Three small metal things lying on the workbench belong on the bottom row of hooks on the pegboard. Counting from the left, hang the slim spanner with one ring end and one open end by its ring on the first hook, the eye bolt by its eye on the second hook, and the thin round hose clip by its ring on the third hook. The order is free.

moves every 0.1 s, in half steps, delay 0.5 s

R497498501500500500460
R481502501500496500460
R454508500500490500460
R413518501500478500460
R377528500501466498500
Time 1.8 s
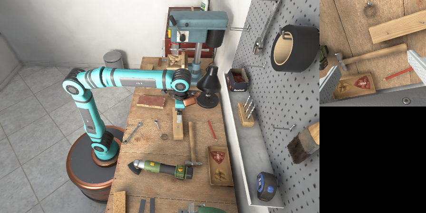C549 R519706413500600500507500600110

R355538499499452497500
R348546500497442496500
R352554500496436495500
R354560501496432495500
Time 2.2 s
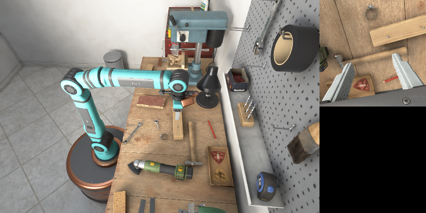C549 R512707413500600500502500600042

R359568501496432495500
R361576500496432495500
R368586499496436498500
R376596499497442501500
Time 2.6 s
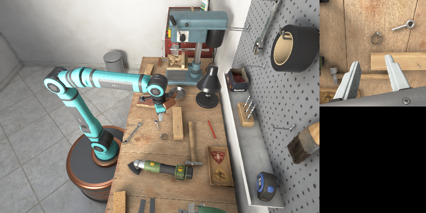C549 R489714414502600499474501596041

R391604500497452505500
R409612501500462509500
R434606501501474510500
R456596501502486508500
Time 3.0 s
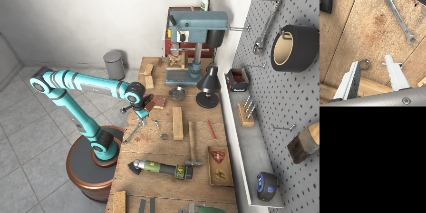C549 R464727414506600498436505577041

R475574500
R488554501
R496530500
hold
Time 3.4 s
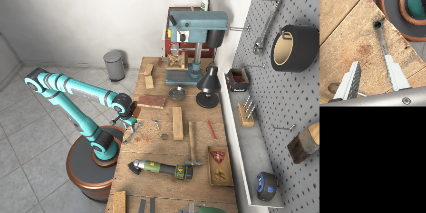C549 R445747414503600499417503555041

R498502499
hold
hold
hold
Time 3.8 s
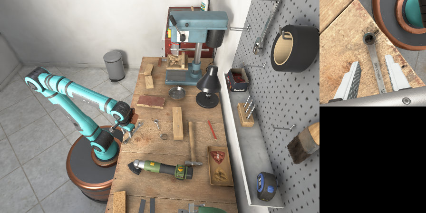C549 R441760415500600500414501552041

hold
hold
R501498498
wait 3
R501512507
R502526513502498501500
R504540514
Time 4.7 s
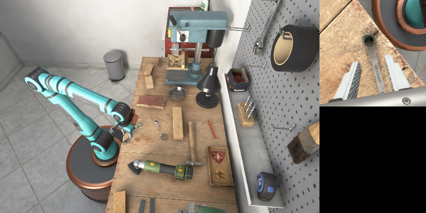C549 R441761414500600500415500552041

R504542509
R502536505
R499524502
R498512499
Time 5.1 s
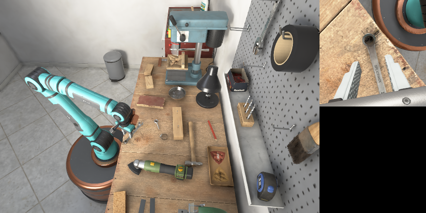C549 R441763416500600500414500552041

hold
R500500500
R500500500500500500460
hold
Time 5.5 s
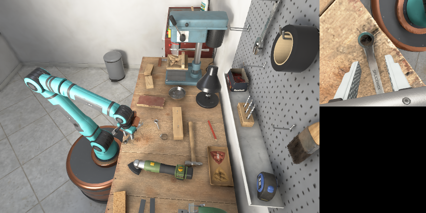C549 R442770417500600500414500551041

hold
hold
hold
hold
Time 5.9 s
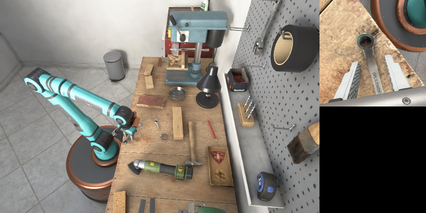C549 R442770417500600501414500551041

R500478500
R502454501
R506414506
R513384509497496496500
R525362513493486487500
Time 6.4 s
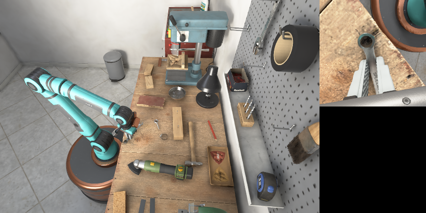C549 R442771417500600501414500551014

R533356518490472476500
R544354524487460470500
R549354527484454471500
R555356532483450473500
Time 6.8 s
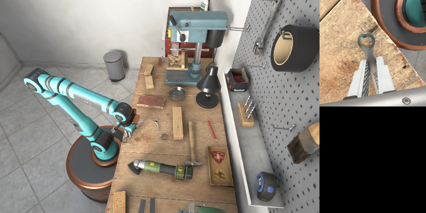C549 R442761417500600500414500551014

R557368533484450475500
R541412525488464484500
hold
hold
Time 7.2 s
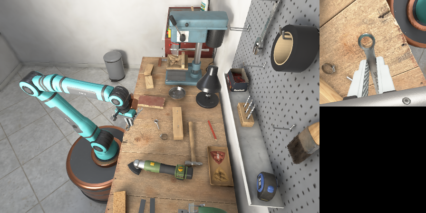C549 R449735421514599494407515534001

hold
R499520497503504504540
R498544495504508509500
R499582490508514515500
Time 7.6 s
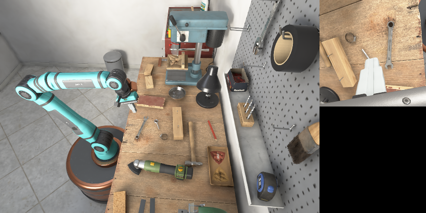C549 R458714425528595490405529507000

R497610489511520522500
R496630491513524527500
R494634494514526528500
R495626497513522527500
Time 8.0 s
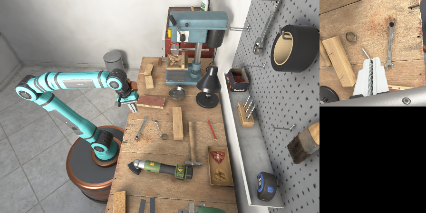C549 R457716425527596491404528508014

R494612499508516523500
R496592500506508514500
R496574500
R497552501
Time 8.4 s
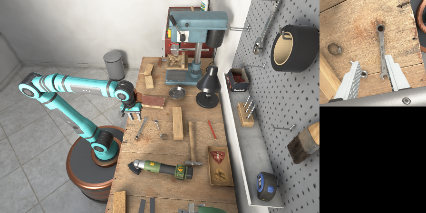C549 R457736424513599495403514521040

R498534499
R498516499
hold
hold
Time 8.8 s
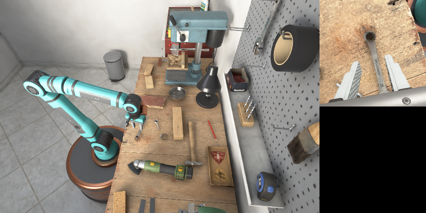C549 R456756423500600500405500531040

hold
hold
R502510508
R503522515
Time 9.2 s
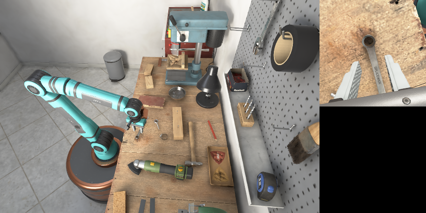C549 R456762423500600500405500531040

R503534515
R501538510
R500532504
R499524502
R499510502498500499500
hold
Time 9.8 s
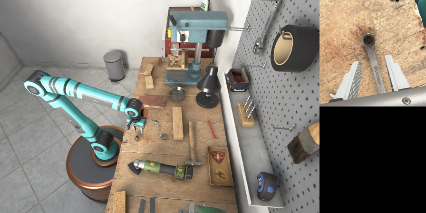C549 R457764424500600500405500531040

hold
R498498499500500500460
hold
hold
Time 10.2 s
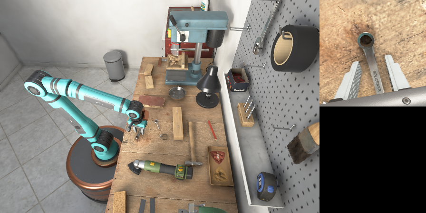C549 R457770426500600500405500531040

hold
hold
hold
R500478500
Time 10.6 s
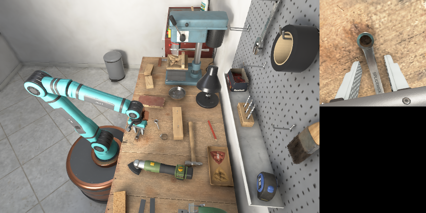C549 R457771426500600500405500531017

R502454501
R506414506501500498500
R511384508498498495500
R520358513497488485500
R528350515494476474500
R536348522489464469500
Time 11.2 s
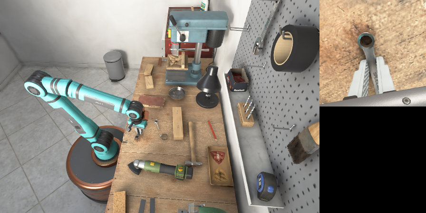C549 R457770426500600500405500531014

R541350525488458468500
R548350528485454469500
R554352531484450471500
R559354534482448474500
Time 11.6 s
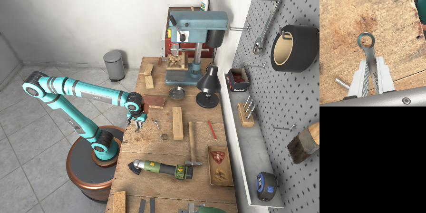C549 R459752427504600498404504528014

R562358536479446475500
R566360538478446477500
R568360539477446476500
R571362541474446477500
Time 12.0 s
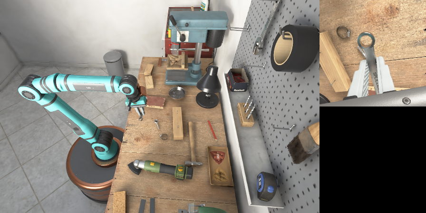C549 R466725431523597494403523504014

R575364543473446479500
R579368543470448479500
R583370545470450479500
R587374545468454478500
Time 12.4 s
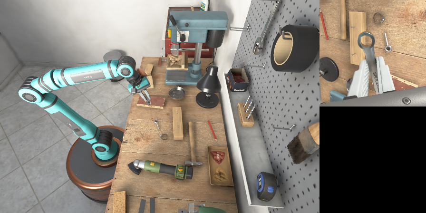C549 R479695438541591492414536464014

R590374544468456478500
R596378545469458481500
R600382542469460481500
R606388544470464479500
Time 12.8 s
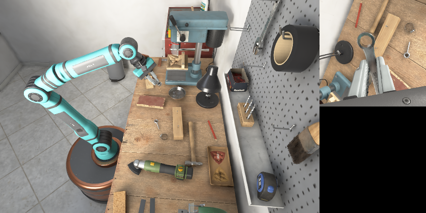C549 R491674444553584493433537436014

R610392541470468479500
R615396539472472480500
R622404534472476480500
R631416532476480480500
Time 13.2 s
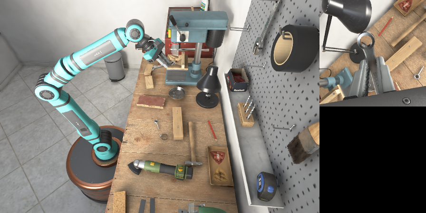C549 R507651452564576494458528414014

R632428526478484481500
R625446517485490485500
R611462510491494488500
R591478504
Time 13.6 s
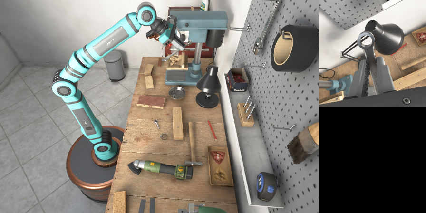C549 R527632459573568495480514403014

R572488500
R553494499
R536496497
R518498496
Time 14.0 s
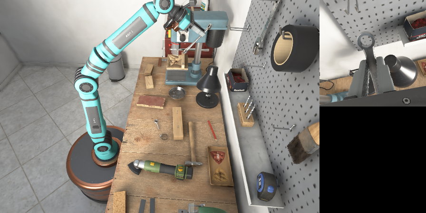C549 R550618464580560494491502400014

hold
hold
hold
hold
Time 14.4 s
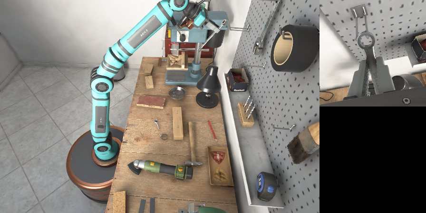C549 R565616465582557494493501400014

hold
R496496498
R495496497
hold
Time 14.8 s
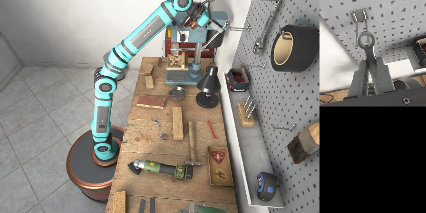C549 R567616464582557494493501400014

hold
R500500500
R504504500
R508510502
R511512501
R511514501
R509514500
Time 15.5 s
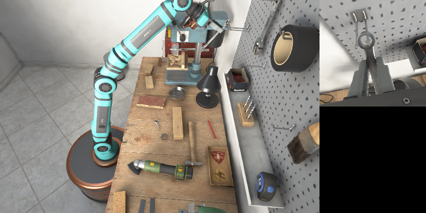C549 R567616464582557494493501400014

R507516499
R505516498
R506516497
R506514497
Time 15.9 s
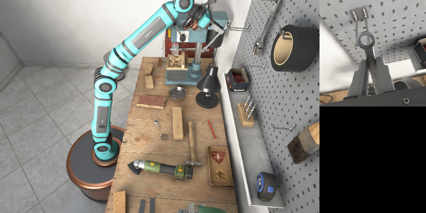C549 R569618465582557494493501400014

R508514498498500499500
R510512499499500497500
R513510498499500488500
R515508497500500479500
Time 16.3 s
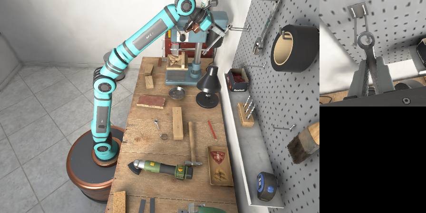C549 R571622465582557494493501400014

R518504496497500471500
R518502496497500467500
R520502497497500467500
R517500498499500468500
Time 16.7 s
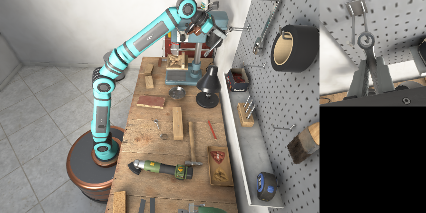C549 R574625465583555494492500400014

R515500497499500468500
R515502497499500468500
R515502497498500470500
R514504499497500471500
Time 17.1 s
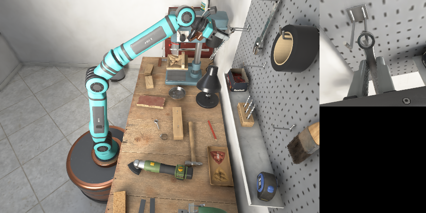C549 R577626464591541493492500400014

R513502498498500478500
R510502499500498484500
hold
R503500499500500496500
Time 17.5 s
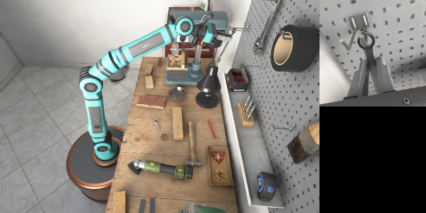C549 R581627464597522492492501400014

hold
hold
hold
R498498499499500502526
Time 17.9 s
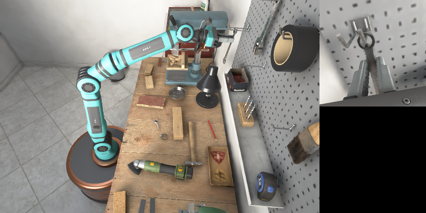C549 R584628464599509493493500400014

hold
hold
hold
hold
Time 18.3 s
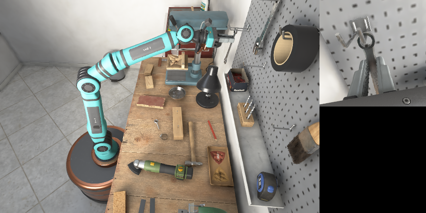C549 R584628464599508492492501400014

hold
R496498498
hold
hold
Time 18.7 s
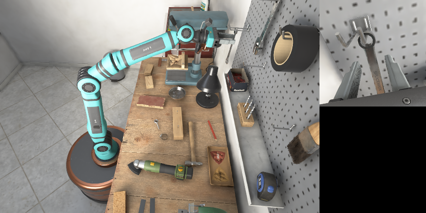C549 R584628464599509492492500400040

hold
R478498499
R454500500
R414506499507500499500
R384518496517502502500
R363538492544506508500
R360556486569512515494
R369570482593518518500
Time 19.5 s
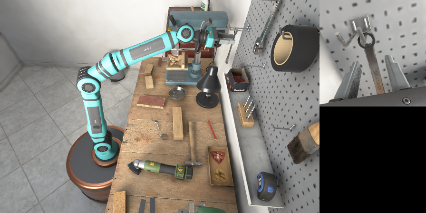C549 R584628464599509492492500400040

R382576479600522520500
R396580478600528520500
R406580476600532520500
R417580478599536519500
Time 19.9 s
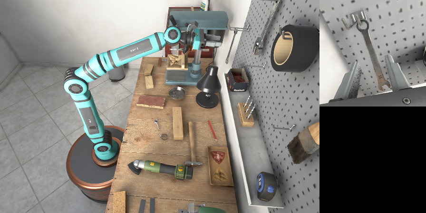C549 R562632464599511492490516402040

R421580478598540521500
R426580478596546520500
R430582478593550521500
R434582478592554520500
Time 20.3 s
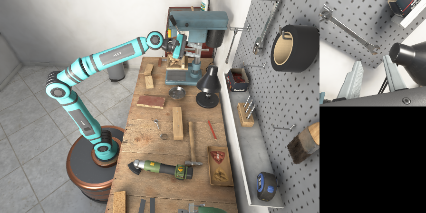C549 R544645461596525490476562426034

R438582480589556521500
R440582481586560521500
R441584482582564521500
R442586480579568522500
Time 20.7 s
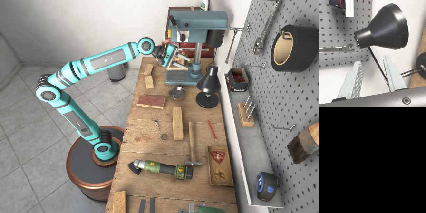C549 R528661457589544488455589491034

R445588480576572523500
R447588480574576524500
R450590482568578525500
R450592482564582525500
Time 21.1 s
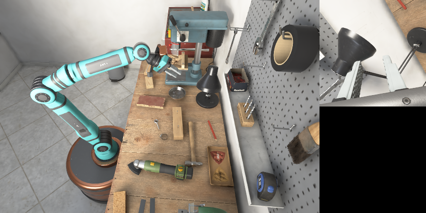C549 R518675454580559488452574547034

R450594482560584528500
R450598482555586529500
R453602482551588532500
R455608482545592534500
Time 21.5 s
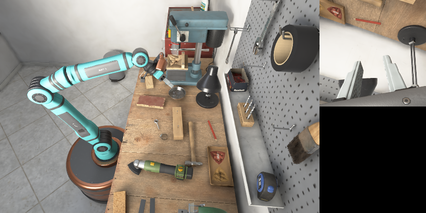C549 R507693450564576489482529594034

R455612482539594537500
R456624485533594540500
R457630486526590544500
R463632489517572541500
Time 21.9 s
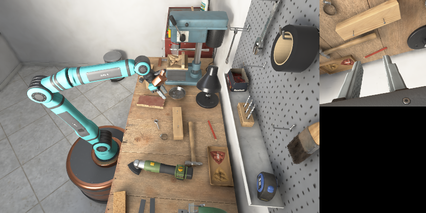C549 R500708447547588491525497597034

R471624491510552533500
R480606494505528521500
R488586496
R492562498
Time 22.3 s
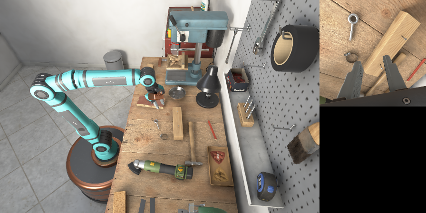C549 R492729444523597496575485564034

R496544500
R498524499
hold
hold
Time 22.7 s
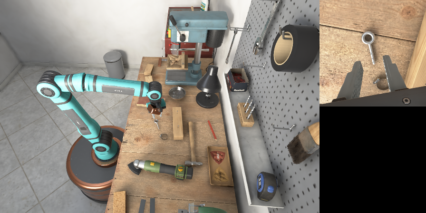C549 R487752443501600500595499531034

hold
hold
hold
hold
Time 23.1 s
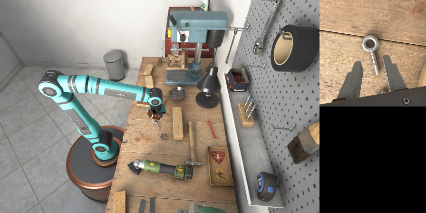C549 R486762442500600500595500530034

R499496502
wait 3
R499510493
R501524485
R502536483500502500500
R502538488
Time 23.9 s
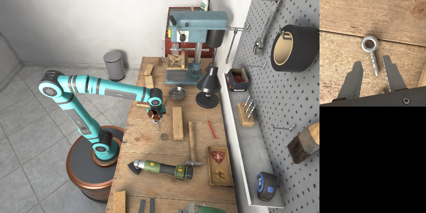C549 R486762442500600500595500531034

R498532495
R498522499
R498510499
hold
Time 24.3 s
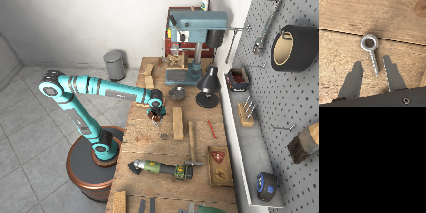C549 R486765441500600500595500531034

hold
R497498501500500500466
hold
hold
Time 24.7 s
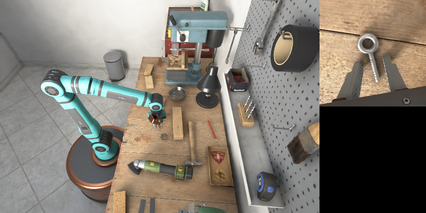C549 R487771440500600500595500530034

hold
hold
hold
R500478500
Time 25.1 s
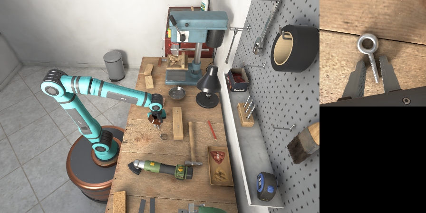C549 R487771440500600500595500530007

R501454498
R502414496
R504382493500502496500
R510358490501514485500
R516350483505526473500
R522346480509538466500
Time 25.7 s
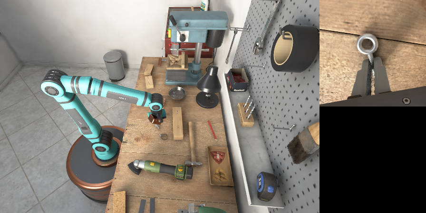C549 R487769440500600500595500530007

R524346477512544465500
R529346472514550466500
R532348470518552467500
R536348467521556466500
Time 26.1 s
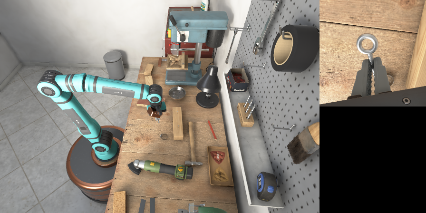C549 R489745438507600501597493523007

R537348465524558468500
R541350463528558470500
R544352460531558471500
R550352459534558471500
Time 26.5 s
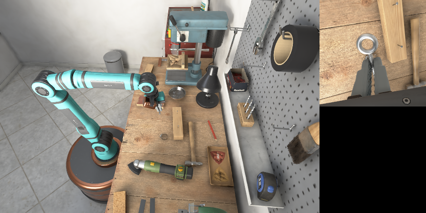C549 R494717433529596503596472493007

R551352457536558472500
R556356455536556472500
R560358453538554473500
R567360452539550473500
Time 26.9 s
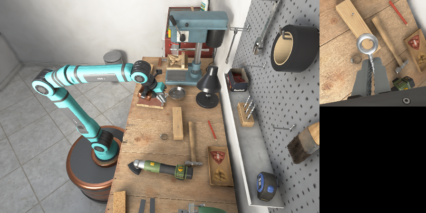C549 R500694427546589505582460460007

R571362452539546473500
R579368450539542473500
R584372450538538473500
R593378450537534474500
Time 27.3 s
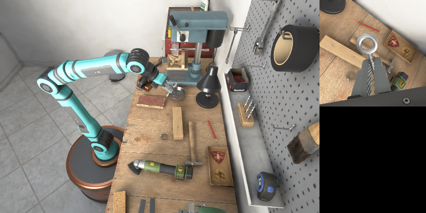C549 R509668420562579503555461426007

R603386453534528475500
R613398454530524478500
R620414458528518478500
R618436466520512484500
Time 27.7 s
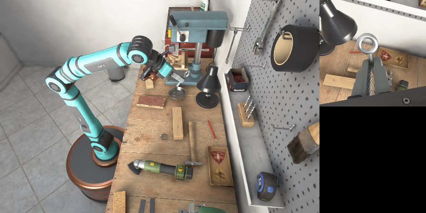C549 R524640409575566502522477405007

R608456477514506487500
R590474485
R573488492
R555496495
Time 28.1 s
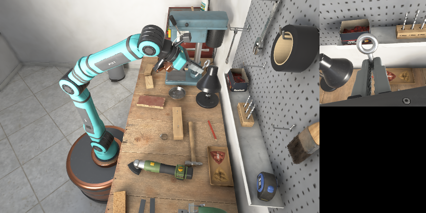C549 R543621401584555501504494400007

R538498500
R520498502
hold
hold
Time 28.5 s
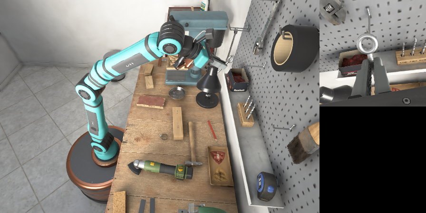C549 R558616397586551501502500400007

hold
hold
hold
hold
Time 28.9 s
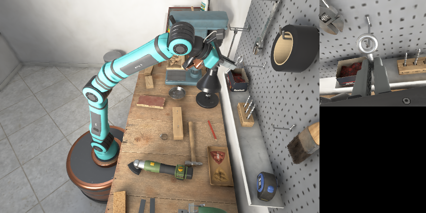C549 R565616396586550502502500400007

hold
R502500505
R506502506
R511506508
R514510508
R512514507
R512516504
R508518502
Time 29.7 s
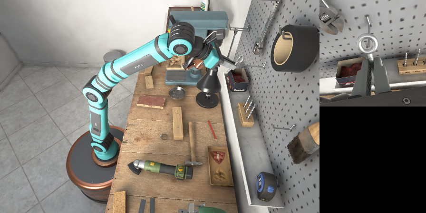C549 R565616396587550502502500400007

R509518500
R508518502
R511518501501502498500
R512514502499502493500
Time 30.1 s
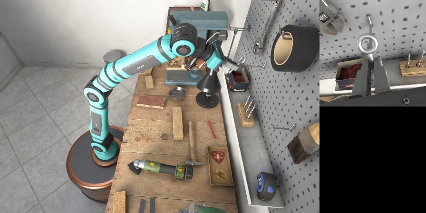C549 R568618397587550501502500400007

R515510501500504487500
R518506501501504478500
R520504502499506472500
R520502502499508468500
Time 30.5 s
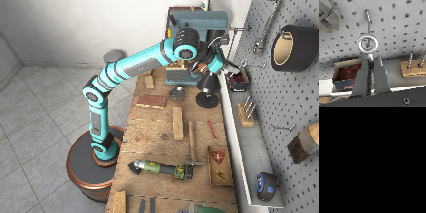C549 R570622397587550502502500400007

R520500502499508468500
R519502499499508468500
R519504499499506472500
R513504500499506477500
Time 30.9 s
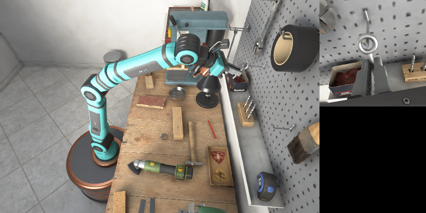C549 R574625397591542500499501400007

R512504502500504484500
R506502501499502490500
R502500501
hold
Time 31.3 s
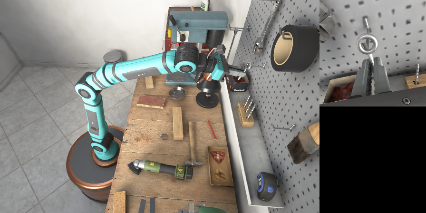C549 R578625397597525495495500400007

hold
R497500501499500502526
hold
hold
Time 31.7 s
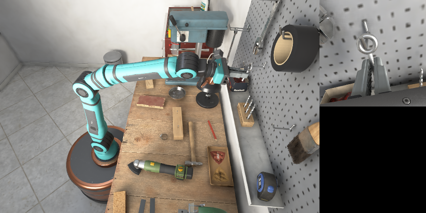C549 R581626397599514492492500400007

hold
hold
hold
R479498505
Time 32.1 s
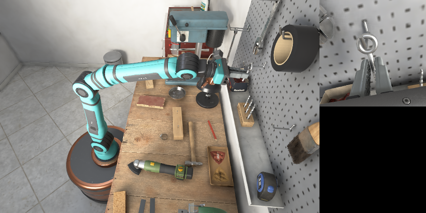C549 R581627397599514492492500400031

R456500506
R416508509502500501500
R384520513502500505500
R366542516501500512500
R362562521500500521533
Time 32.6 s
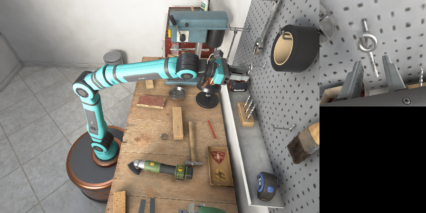C549 R581626397599514492492500400033

R370586523498498529500
R376600524500498534500
R386614525500498538500
R394622524500498543500
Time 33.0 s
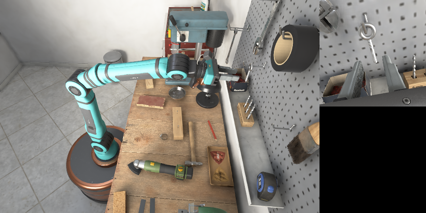C549 R566629399599515493492500400033

R403630525500496546500
R409636526501496548500
R416642525502496551500
R421644524501496553500
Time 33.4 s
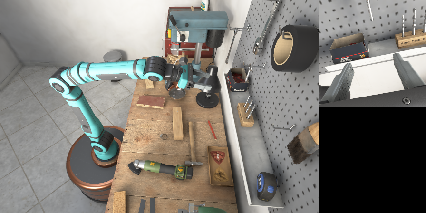C549 R545642402596528493493499400066

R429648523502496556500
R433650523501498557500
R437652520500498559500
R442654519500498559500
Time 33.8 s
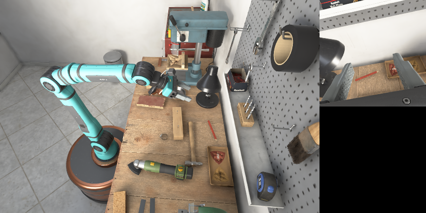C549 R525669408583555495496498400066

R448654517502496560500
R453654516502496560500
R456654515500496559500
R462652511499498556500
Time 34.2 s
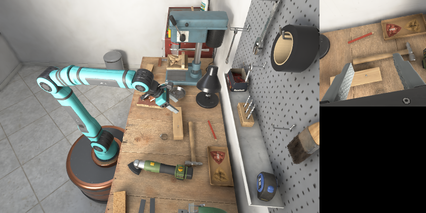C549 R514692412564577498498498400066

R469644511500498546500
R477632508502498535500
R484608505
R490588501500500509500
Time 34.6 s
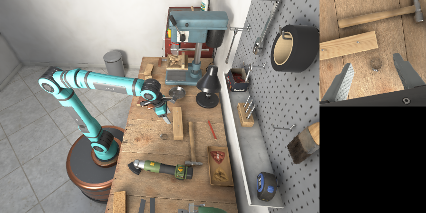C549 R504720415533594499500499400066

R495562502
R497544501
R499522502
hold
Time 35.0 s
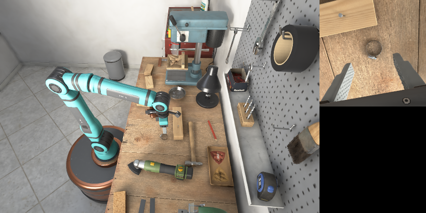C549 R498750417502600500502500400066

hold
hold
hold
hold
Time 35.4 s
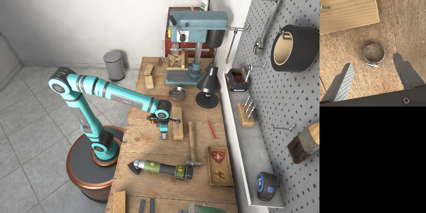C549 R498761417500600500502500400066

R499498497
hold
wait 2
R500510500
R503524499
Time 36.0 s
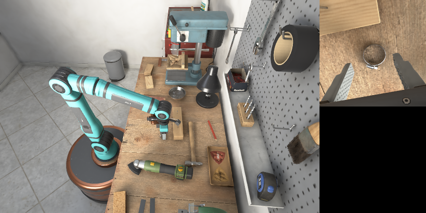C549 R498762417500600500502500400066

R504536497
R501536498
R498528499
R498518499
R498510499
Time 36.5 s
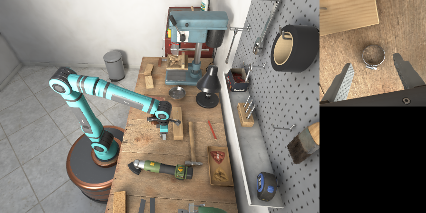C549 R498763417500600500502500400066

hold
hold
R497498501500500500468
hold
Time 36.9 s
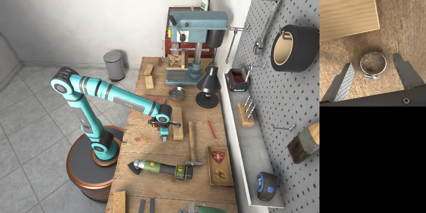C549 R499769416500600500502500400066

hold
hold
hold
hold
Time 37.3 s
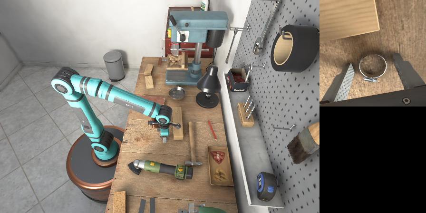C549 R499770416500600500502500400066

R500478500500500500490
R499454497
R501414494501500498500
R503384486501502494500
R508360477502504483500
R512352465503506470500
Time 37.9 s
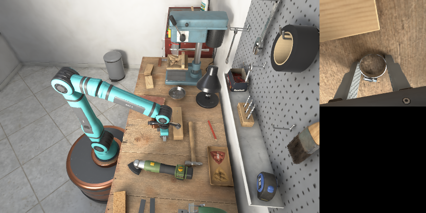C549 R498770416500600500502500400041

R517350457505508462500
R519352451505510457500
R522354446505510457500
R525356441503510456500
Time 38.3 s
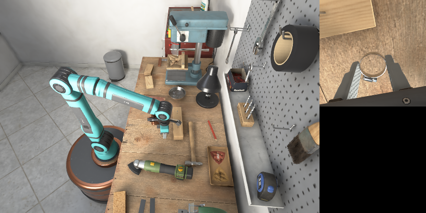C549 R499758415501600500502500400041

R526356435502510458500
R528358431502510458500
R530360428502508458500
R534362425500508457500
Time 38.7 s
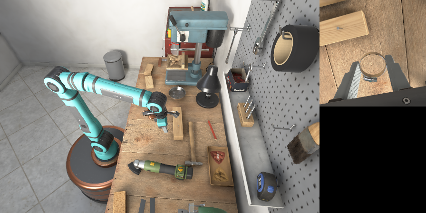C549 R502731408521598502498503400041

R536364421500508457500
R537364418499508459500
R539366414498506458500
R542368414495506459500
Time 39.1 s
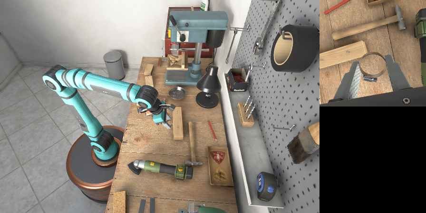C549 R507703395549587502492507401041

R546370411494506460500
R548372410494506460500
R553374410495504463500
R557378411493504462500
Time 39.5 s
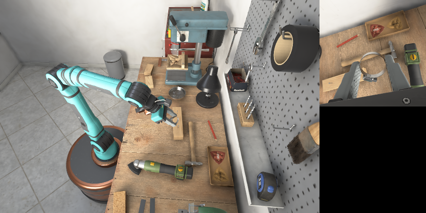C549 R513678381569572500490509401041

R563380409492504464500
R569386410491502466500
R577390412492502468500
R587396415492500468500
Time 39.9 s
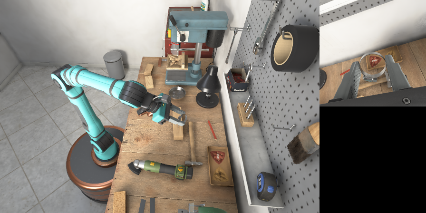C549 R520658367582557496489508401041

R598406419491498470500
R605418427490496472500
R606440443492496477500
R599458460495496484500
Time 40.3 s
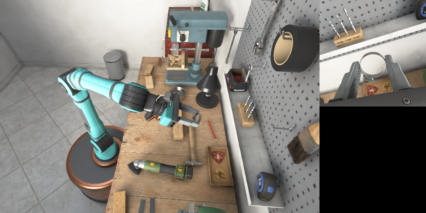C549 R532634349593536492489505401041

R583476477
R569488485
R552496492
R538498498
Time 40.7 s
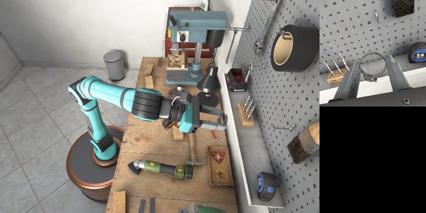C549 R547619335597521491491502400041

R520498502
hold
hold
hold
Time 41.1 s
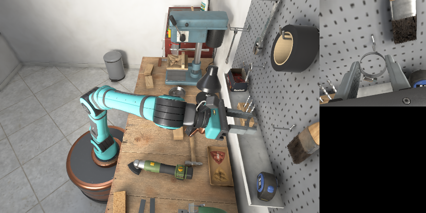C549 R564613329599515493492500400041

hold
hold
R497496505
hold
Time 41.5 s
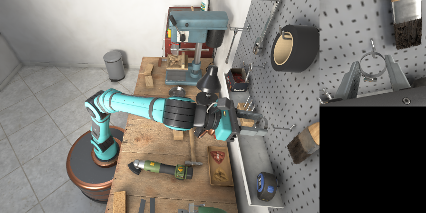C549 R568614328599514493492500400041

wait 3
R506498501
R513498500
R523502499
R528502499
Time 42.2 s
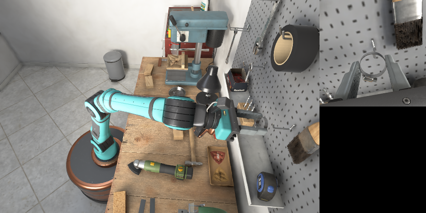C549 R568614328599514493492500400041

R530502500
R531502501
R529504502
R529506502
R525512500
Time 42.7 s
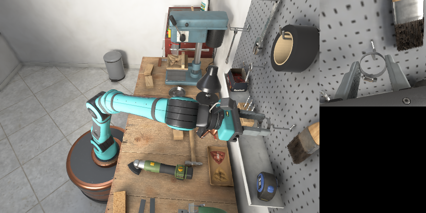C549 R570614328599515493492500400041

R522516501
R515518501
R512518504
hold
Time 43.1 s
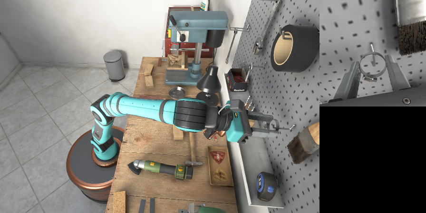C549 R576615327599515493492500400041

hold
hold
hold
hold
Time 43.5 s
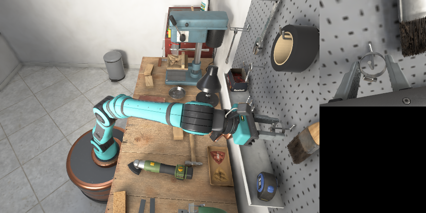C549 R581618327599514493492500400041

R498498504498500499521
hold
hold
R496496503
R489496503
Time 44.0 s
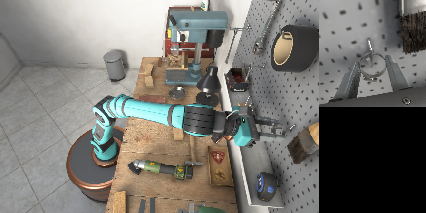C549 R582620327599515493492500400041

R475496505
R444496506500500500508
R409494508
R382496509
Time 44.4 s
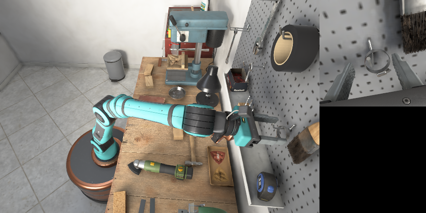C549 R582620327599514492492500400062

R365496511
R378498511
R407498509
R444500504
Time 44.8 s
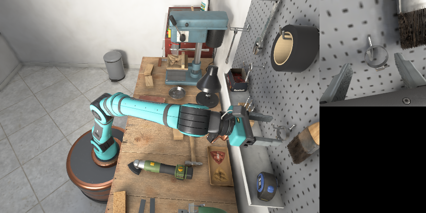C549 R577620327599514493492500400070

hold
R489498503
R495496504
hold
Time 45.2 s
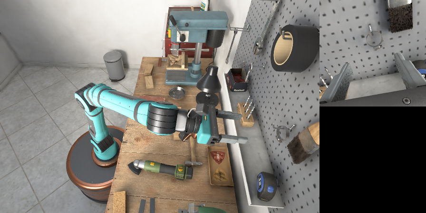C549 R554619329599514493493500400070

hold
hold
hold
hold
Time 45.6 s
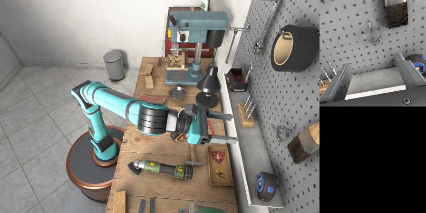C549 R550620329599514493492500400070

hold
hold
hold
hold
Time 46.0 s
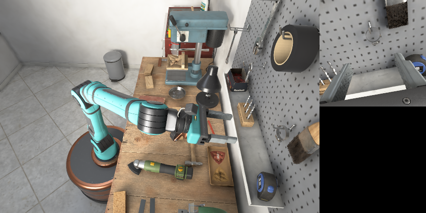C549 R550620329599514492492500400070

hold
hold
hold
hold
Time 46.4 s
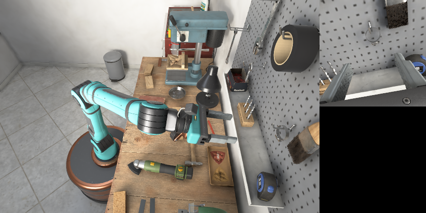C549 R550620329599514492492500400070

hold
hold
hold
hold
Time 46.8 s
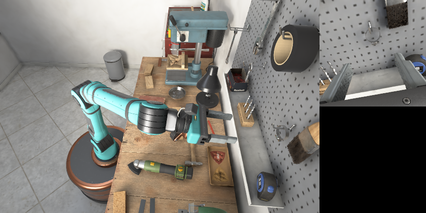C549 R550620329599514492492500400070

hold
hold
hold
hold
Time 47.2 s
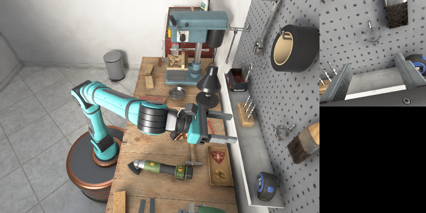C549 R550620329599514492492500400070

hold
hold
hold
hold
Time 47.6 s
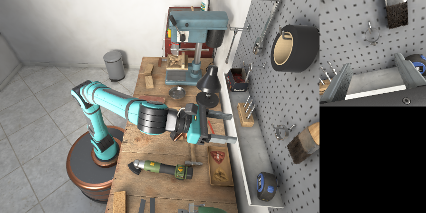C549 R550620329599514492492500400070

done
